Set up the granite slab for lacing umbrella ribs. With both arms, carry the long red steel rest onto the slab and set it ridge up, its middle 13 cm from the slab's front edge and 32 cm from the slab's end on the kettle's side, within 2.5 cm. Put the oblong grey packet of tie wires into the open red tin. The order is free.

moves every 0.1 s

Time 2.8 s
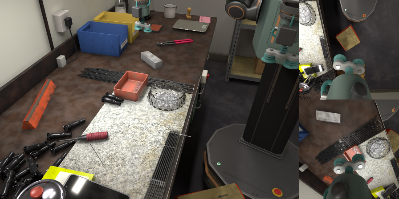C538 R492597491500600499583500444040e554499477 L574571378499600500582501443040e647504406

hold
R501502502
R502505506500501500500
R503510512500503500500
R504516519500505500500
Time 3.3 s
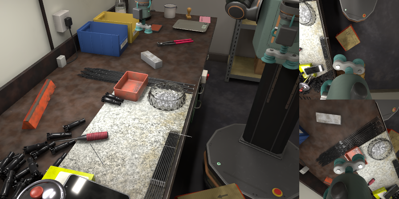C538 R493600494500600499581500441040e553499477 L574571378499600500582501443040e647504406

R506523527500507500500
R507529533501508500500
R508532537501509500500
R509533538500509500500
R509533539500509500500
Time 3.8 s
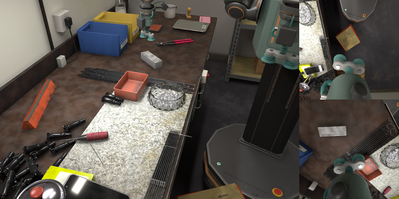C538 R496616513500600499571500430040e541504483 L574571378499600500582501443040e647504406

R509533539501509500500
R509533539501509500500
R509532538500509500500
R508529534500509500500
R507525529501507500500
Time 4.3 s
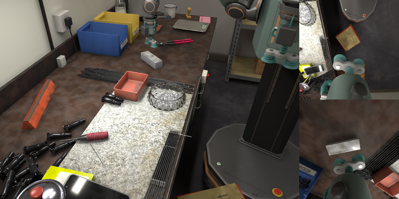C538 R500633532500600499558499419040e525514497 L574571378499600500582501443040e647504406

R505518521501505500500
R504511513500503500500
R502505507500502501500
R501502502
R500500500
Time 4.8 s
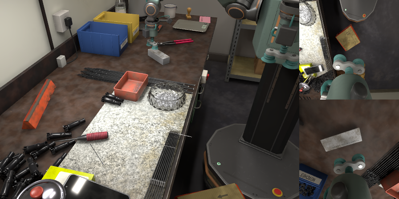C538 R501637537500600500555500416040e521518503 L574571378499600500582501443040e647504406

hold
hold
R502502502
R505504505500499499500
R509509510
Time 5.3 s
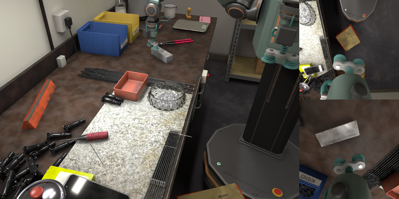C538 R503639539500600500556500417040e520518504 L574571378499600500582501443040e647504406

R514515516500498500460
R516519518500497500500
R514519516
R509516511501499500500
R505513505
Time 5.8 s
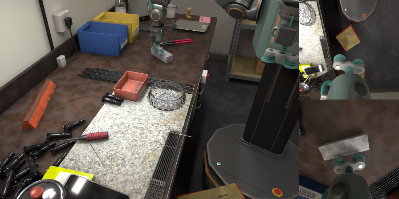C538 R509648546500600500558500419000e515525511 L574571378499600500582501443040e647504406

R502510501
R501507500
R500503500
R500501500
hold
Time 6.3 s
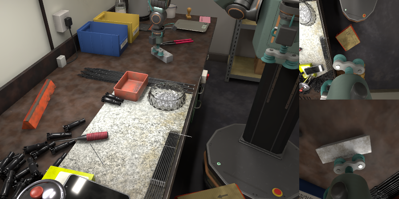C538 R509650546500600501558500419000e514528513 L574571378499600500582501443040e647504406

hold
R501499500500500500540
R501496501
R502492502
R507491506
R511493511500499500469
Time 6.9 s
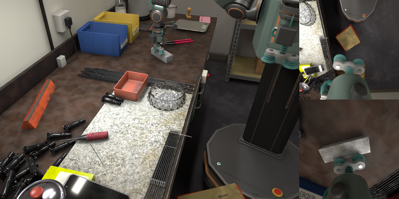C538 R510648548500600501558500419040e515526512 L574571378499600500582501443040e647504406

R511499512
R509505510
R506509506
R503510502
R500509500
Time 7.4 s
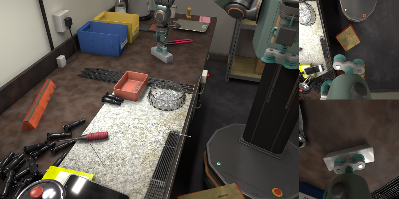C538 R514650552500600501559500419000e514529517 L574571378499600500582501443040e647504406

R500506500
hold
hold
hold
R500500500
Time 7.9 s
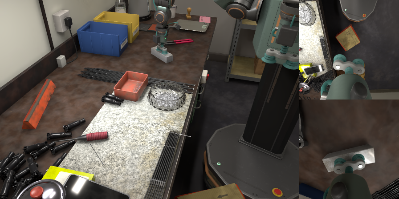C538 R514651552500600500559500419000e513530517 L574571378499600500582501443040e647504406

R500496500
R499488499500499500500
R498479496500497500500
R496473489500493500500
R493470482500487500500
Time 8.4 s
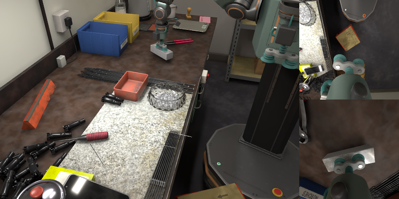C538 R513645550500600500563500422000e516525512 L574571378499600500582500443040e647504406

R488474473500480500500
R485480465500475500500
R484484459500471500500
R482484456500469500500
R482485455499468500500
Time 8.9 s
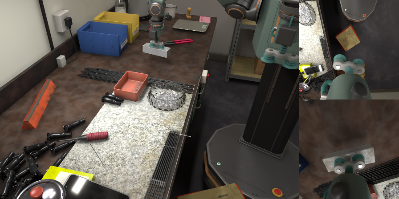C538 R506635531500600501591500459000e523517493 L574571378500600500582500443040e647504406

R481485455499467500500
R482486455500467500500
R482487455500468500500
R481489455500468500500
R481490456499468500500
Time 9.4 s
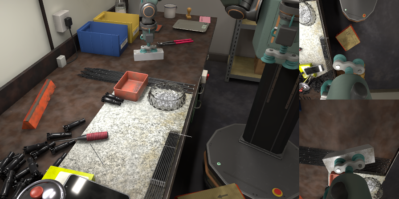C538 R497630507501600501598499518000e531515476 L574571378499600500582500443040e647504406

R482492456499468500500
R482494456499468500500
R481495455500468501500
R481495455500468501500
R482496456500468500500
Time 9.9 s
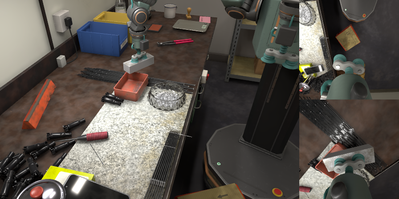C538 R488628486501600501575499566000e536519464 L574571378499600500582500443040e647504406

R483497458500469500500
R485497463499473500500
R488497470499478501500
R492496480499485501500
R495496488500491500500
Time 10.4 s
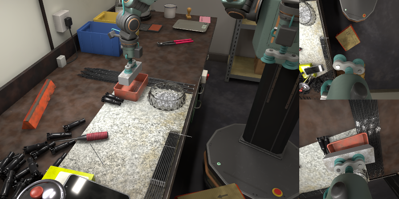C538 R481628466501600500535499594000e537524457 L574571378499600500582500443040e647504406

R498496495500496500500
R500497499
hold
hold
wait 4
R503499502
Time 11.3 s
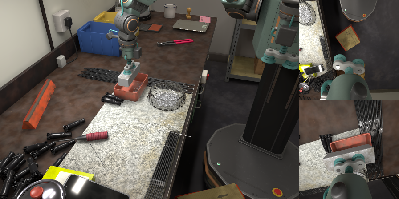C538 R480628464501600500530500595000e537524456 L574571378499600500582500443040e647504406

R504502505
R505506507
R506510507
R505513504
R502514502
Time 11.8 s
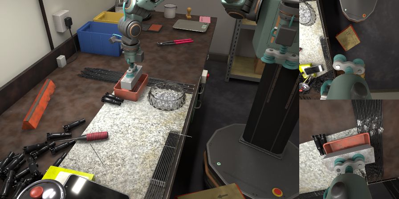C538 R482633467501600500530500595000e535527455 L574571378499600500582500443040e647504406

R501516501
R501518500
R501517500
R500513500
R500507500
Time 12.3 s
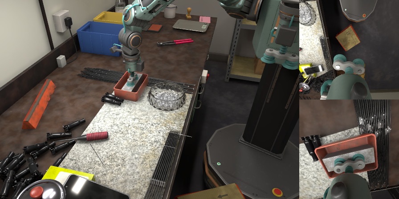C538 R482644467501600500530499595000e531533454 L574571378499600500582500443040e647504406

R501503500
hold
hold
hold
hold
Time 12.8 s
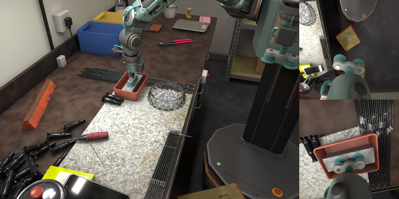C538 R482645467500600500530500595000e531534454 L574571378499600500582501443040e647504406

R500498500
hold
hold
hold
hold
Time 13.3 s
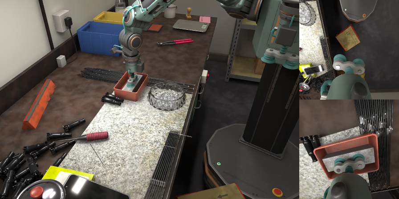C538 R482645467501600500530500595000e531534454 L574571378499600500582501443040e647504406

hold
hold
hold
hold
hold
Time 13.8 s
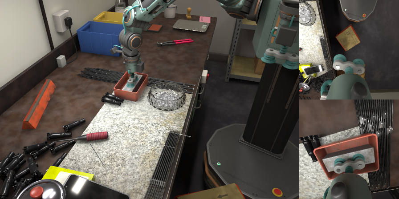C538 R482645467501600500530500595000e531534454 L574571378499600500582501443040e647504406

hold
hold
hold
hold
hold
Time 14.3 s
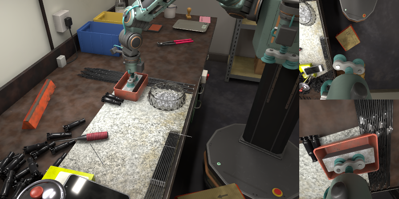C538 R482645467501600500530500595000e531534454 L574571378499600500582501443040e647504406

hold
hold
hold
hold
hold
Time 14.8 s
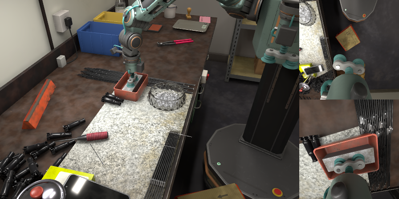C538 R482645467501600500530500595000e531534454 L574571378499600500582501443040e647504406

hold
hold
R500501500501500500530
hold
hold
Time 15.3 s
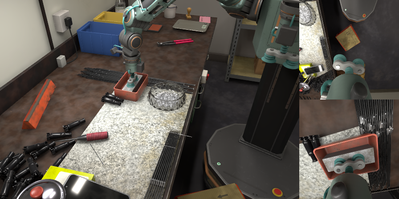C538 R482645467500600500530500595040e530535454 L574571378499600500582501443040e647504406

hold
hold
R501499500
R501498500
R500493501
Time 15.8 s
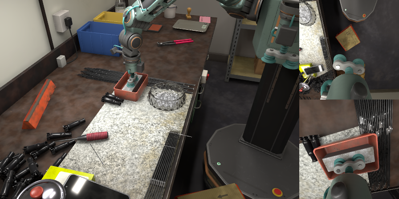C538 R482645467501600501530499595040e531535453 L574571378499600500582501443040e647504406

R499486501500500501500
R494482500500500503500
R487480500500499505500
R478484500501497509500
R469491501502496513500
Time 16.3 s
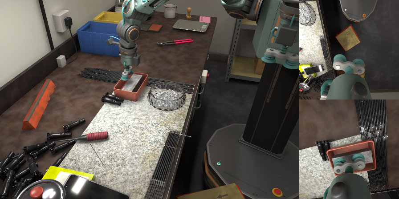C538 R475636467490600501527502596040e534530454 L574571378499600500582501443040e647504406

R462498501503495515500
R459501501503495517500
R458503501503495518500
R458503502503495518500
R457503502503495518500
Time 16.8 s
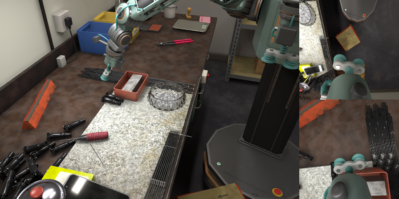C538 R453637467461592504518504598040e532538450 L574571378499600500582501443040e647504406

R457503501503494518500
R457503501503494519500
R457503501502495519500
R458503502502495518500
R458503502503494518500
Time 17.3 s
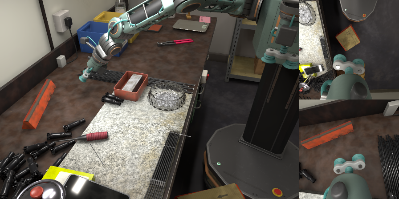C538 R431639468434575502507504600040e526552449 L574571378499600500582501443040e647504406

R457504502503494519500
R457504501503495519500
R459507501502495516500
R462511501502496514500
R468515501501497510500
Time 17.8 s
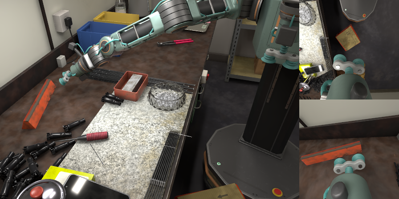C538 R409643468416554498498500600040e519570453 L574571378499600500582501443040e647504406

R474518500500498507500
R482516500
R490512501
R496507501
hold
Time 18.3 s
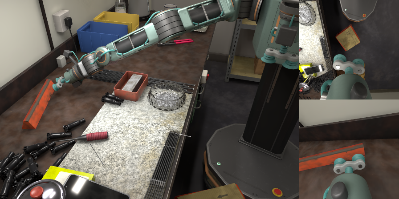C538 R403649468414551497497500600040e514581459 L574571378499600500582501443040e647504406

R500500500
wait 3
R500500500
hold
hold
R498501500
R495503500501500500460
R490505501
R487507500500501501500
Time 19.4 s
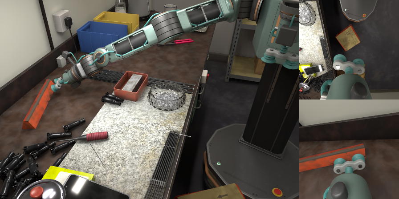C538 R400651468414550498497499600040e513584462 L574571378499600500582501443040e647504406

R486507500
R488507500
R490505501
R493504500
R496502500
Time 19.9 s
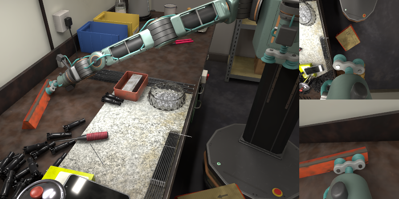C538 R394654468413550498498500600000e510592470 L574571378499600500582501443040e647504406

R498501500
R499500500
hold
hold
hold
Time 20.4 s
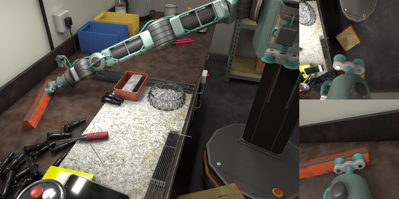C538 R393654468413549498498500600000e510593472 L574571378499600500582501443040e647504406

R502498499501501499500
R506497499502503497500
R512494499504507495500
R518492500505510493500
R522491501504512490500
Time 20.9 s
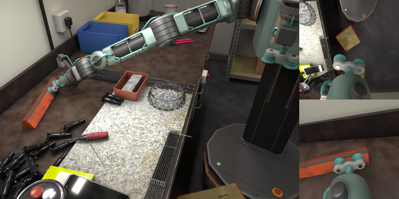C538 R399652467417555509509496600000e512588465 L574571378499600500582501443040e647504406

R524491502503514488500
R525492503501515488500
R525494503499515488500
R523495502498516488500
R522495501497516488500
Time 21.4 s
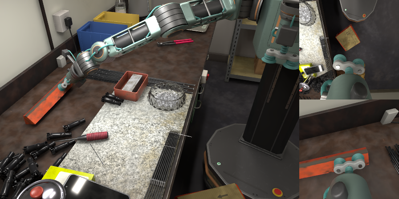C538 R412649468436571529534492594000e515576458 L574571378499600500582501443040e647504406

R521496500496516489500
R520498499495515489500
R518498498494515489500
R516499498493515490500
R514500498492515491500
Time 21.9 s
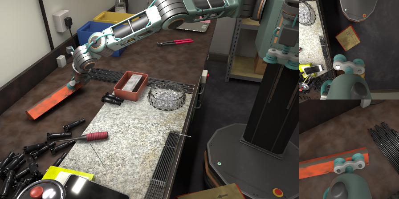C538 R423647467460584537557491582000e513570461 L575571378499600500582501443040e645504407

R513500497491516491500
R512499498491516491500
R511499498491516492500
R510499498491516492500
R510498497491516492500
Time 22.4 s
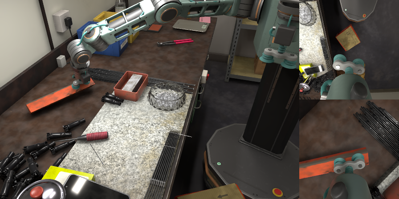C538 R429647466483594530576493565000e510566468 L573571379500600500582500443040e645504407

R511497497492516492500
R512494495492516492500
R510494495491516493500 L502501499502499501500
R507498496489516494500 L496504503503497502500
R503500496489516496500 L488509507505494504500
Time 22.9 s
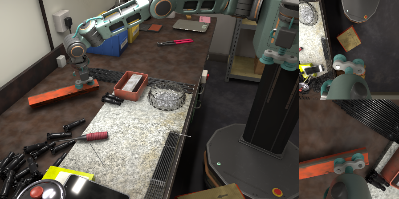C538 R433646464501599515590492542000e506565476 L573572379497600503584504445040e647505404

R503498495489516496500 L484513509507492506500
R503497493489516496500 L482517510510490507500
R502497493490516496500 L480519511512489508500
R501497492490516497500 L478520512512488509500
R499498492490517498500 L478520512512488510500
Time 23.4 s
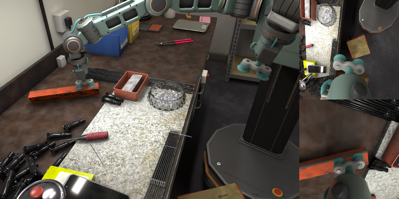C538 R434646460510599496598491517000e504566484 L562582384482596520591524465040e647513390

R498497491489518499500 L478519513512488510500
R497497491489517499500 L478519512513489509500
R496497489490516499500 L478519512513489509500
R495497488491517500500 L478520512512488509500
R498496483493517499500 L479520512512488509500
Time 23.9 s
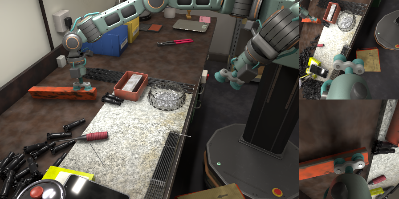C538 R432645455508597476599489488000e502567491 L550593390461586534590544492040e646528376

R500495479495518499500 L479519512512488509500
R504495474497517499500 L478519512512488510500
R507494472498515498500 L478520512512488510500
R513494474499510498500 L479520512512488509500
R518495477501506498500 L479520512512488509500
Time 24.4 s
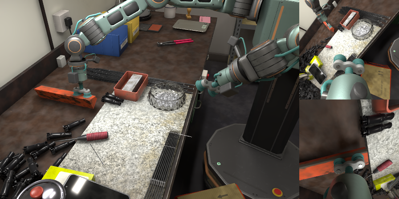C538 R436643441503596472592486462000e503563487 L538603396440570540580556522040e644545367

R524496480502502497500 L479520513512488509500
R528496483502499497500 L479520512513488509500
R530495484503496496500 L478519512513488510500
R530494486504496495500 L478520512512488510500
R531494486505495495500 L478520513512488509500
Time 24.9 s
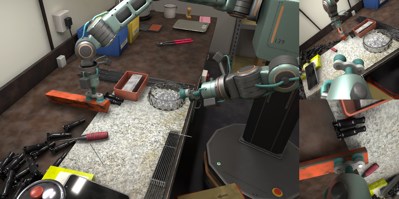C538 R451642433509597479592484463000e507553482 L526614402422550538562559551040e641565364

R530494486505495495500e506490489 L478520513512488509500
R530493486506494494500 L479520513512488509500
R531493486506494494500 L479520513512488509500
R531493487507493493500 L478519512511488509500
R530493487507493493500 L477519512510488509500
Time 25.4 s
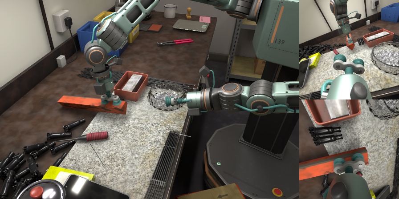C538 R467639426519598493593479470000e511548474 L514624408409529528540554574040e635587368

R529495488507493494500 L476519512509490508500
R527496489506493495500 L475518511507493506500
R525495491505494496500 L476515509504496503500
R521495492503495497500 L479512507501498502500
R515497494502496498500 L485508506
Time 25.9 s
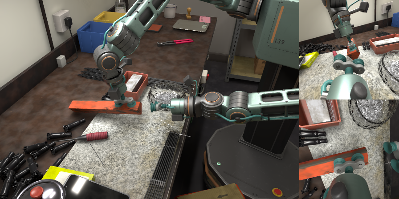C538 R479638421525597505595477478000e517544465 L502633412404520522529549582040e626600381

R510498496 L491505504
L495502501
hold
L500499500
hold
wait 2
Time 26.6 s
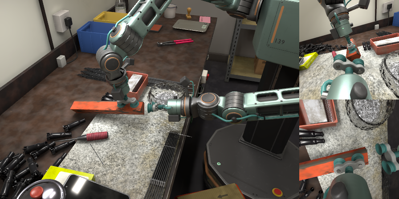C538 R481638421525597506595477479000e518543464 L500633412404520522529549582040e624601384

L496501500501500500460
L492503500501500501500
L487505500501500502500
L484506501501500502500
L485505501
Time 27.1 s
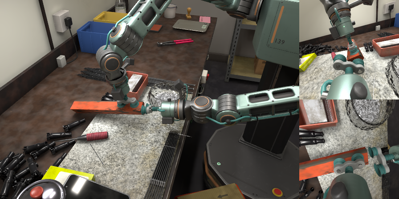C538 R481638421525597506595477479000e518543464 L494636412404517522528549583000e620604391

L488503501500500501500
L493502501
L496501501
hold
L498500501
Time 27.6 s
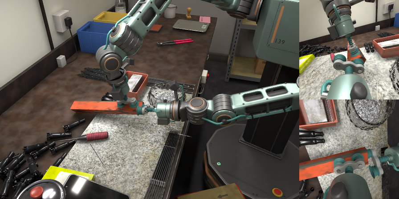C538 R481638421525597506595477478000e518543464 L492636413405518524530548582000e617604396

hold
hold
hold
Re496505503
Re493509505
hold
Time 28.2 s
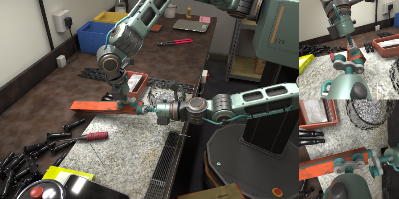C538 R481638421525597506595477479000e517545465 L492636413405518524530548582000e617604396

Re494510503
R502498499 L499499501
R502496498500500499500 L500496500
R502490498501499500500 L501490500500497502500
R504482498 L502482501501496503500
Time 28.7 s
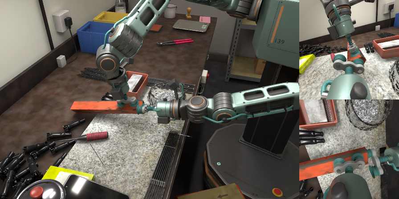C538 R481636420526596507595476479000e516547465 L492634412405518524530548583000e617603395

R506475497502498503500 L504477501501496504500
R509473497502497503500 L508474500502495504500
R513475495503495503500 L512477499503493503500e514499480
R517481492504492502500 L517483498504490503500
R522488490506489502500 L523490497505487502500
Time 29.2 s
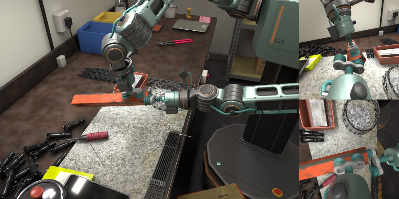C538 R487626418524596514597478488000e521539463 L498625411402516514520544587000e623600385

R526493489507487502500 L528495496506484502500
R527496489508486502500 L529498496507483502500
R526497488508485502500 L528499496507483502500
R525497488508485502500 L527500496507483502500
R524498488507486503500 L526500496507483502500
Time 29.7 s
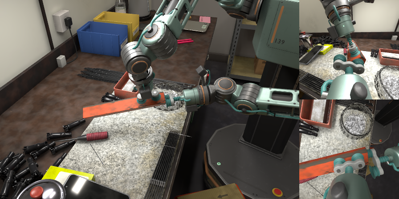C538 R500625412517593532597478512000e533536450 L513625409402516489495533594000e633606377

R523498488507486503500 L524501496507483503500
R521497489507485503500e527503476 L522500496507482503500
R519498488507485504500e528505477 L520501496506482503500
R518499488506486504500e529504478 L519502495506482503500
R516500488506487504500e530504479 L517504495506483503500
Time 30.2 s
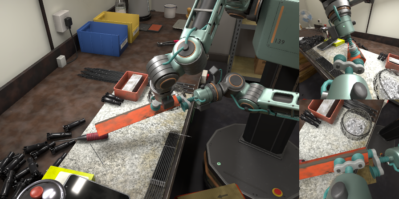C538 R511626407503588547590478536000e548538437 L524626407408515465468520593000e635612378

R515502488506487504500 L515506495506483503500
R513504488505487504500 L513509495505484503500
R511507488505488504500 L511512495505485502500
R509508488505489504500 L509513495504485502500e483497517
R508509488505489504500 L508514495504485502500e482496519
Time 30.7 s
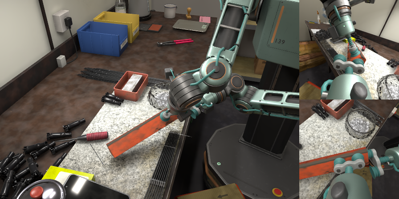C538 R518631401487583555580477555000e561544428 L530631404418516446446508584000e630612383

R507509489504490504500 L507514495504486502500
R506508490503491503500 L506514496503488502500
R504507492503493503500 L504512496502490501500
R502505494503495501500 L503510498501491500500
R501505495502496499500 L502509499500493499500
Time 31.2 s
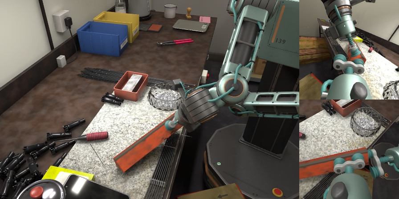C538 R521636397475579556574478564000e570552423 L532636402425516435435500576000e625611389

R500503497502497498500 L501507500500495498500
R499502499 L500505502500496498530
L500504503
L501503506
L505500510e487478502
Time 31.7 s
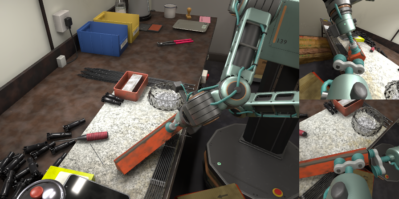C538 R520636396474578556573478565000e570553423 L533637403427516433433501574040e623611391

R498501504501499498500 L509494516e483463501
R498501506502497498500 L516489522e478450505
R495501509503493500500 L522484527e479445510
R489502515503488502500 L523482533500499499500e482451513
R482503520503484502500e495490504 L522481539e491464508
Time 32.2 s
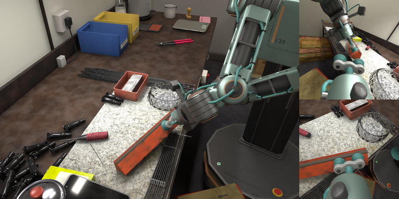C538 R516638401463576554564479574000e572551423 L542630417428516433432501573040e613587395

R477504522503483503500e489490506 L522483543500499499500e496482503
R476505521503484504500e487493506 L521486541e499496500
R476506519503484506500e487495505 L519490535e500508501
R479507515503486508500e489501503 L515493527500500500500e501514501
R483508512503488510500e493509499 L509496519e502513500
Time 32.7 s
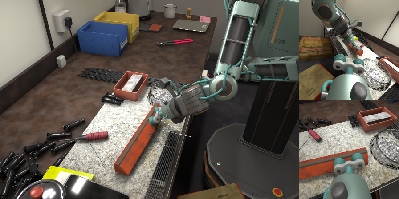C538 R505641409442570541543483589000e565546426 L551625434428517432432502573040e612586396

R486509509503491512500e496516496 L505498511e501508501
R489511507503493514500e498521494 Le500503501
R492511505501495513500e496522495
R495510504499496510500e493519497
R497507503498498507500e491513500
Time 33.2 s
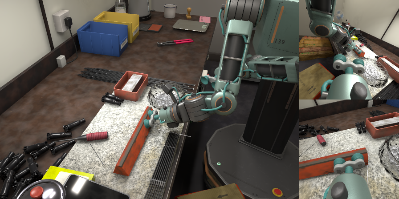C538 R500648412421553532532492594000e563555424 L552625437428517432432502573040e612588397

R499504502498500504500e492508501 L500499501
R500501501498501502500e494504501
hold
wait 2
R501500500
R500502500498501500530
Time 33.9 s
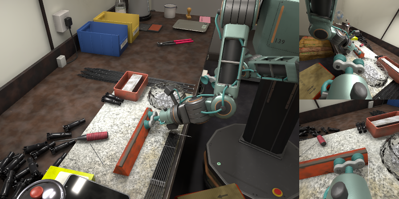C538 R499649413420551531532494594000e561558424 L552625437428517432432502573040e612588397

hold
hold
hold
hold
R503498499
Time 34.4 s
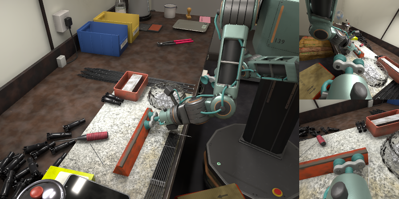C538 R499649412420552531533495594040e560558424 L552625437428517432432502573040e612588397

R505495499
R508489497
R510482496
R510472496
R509466497
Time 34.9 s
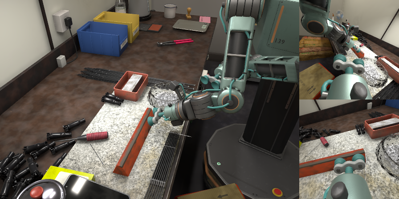C538 R503642411420552531533495594040e564551425 L552625437428517432432502573040e612588397

R508464497
R507466497
R505474498
R503483499
R501492499
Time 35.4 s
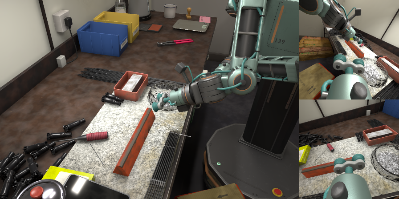C538 R506627410420552531533495594040e568539428 L552625437428517432432502573040e612588397

hold
hold
hold
hold
hold
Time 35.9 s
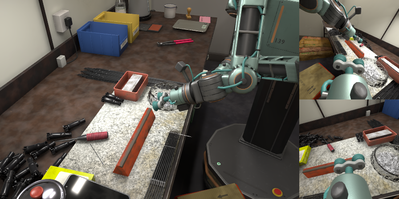C538 R507626410420552531533495594040e568539428 L552625437428517432432502573040e612588397

hold
hold
hold
hold
hold
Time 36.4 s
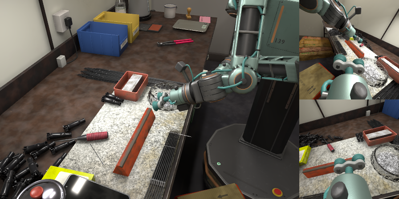C538 R506626410420552531533495594040e568539428 L552625437428517432432502573040e612588397

done
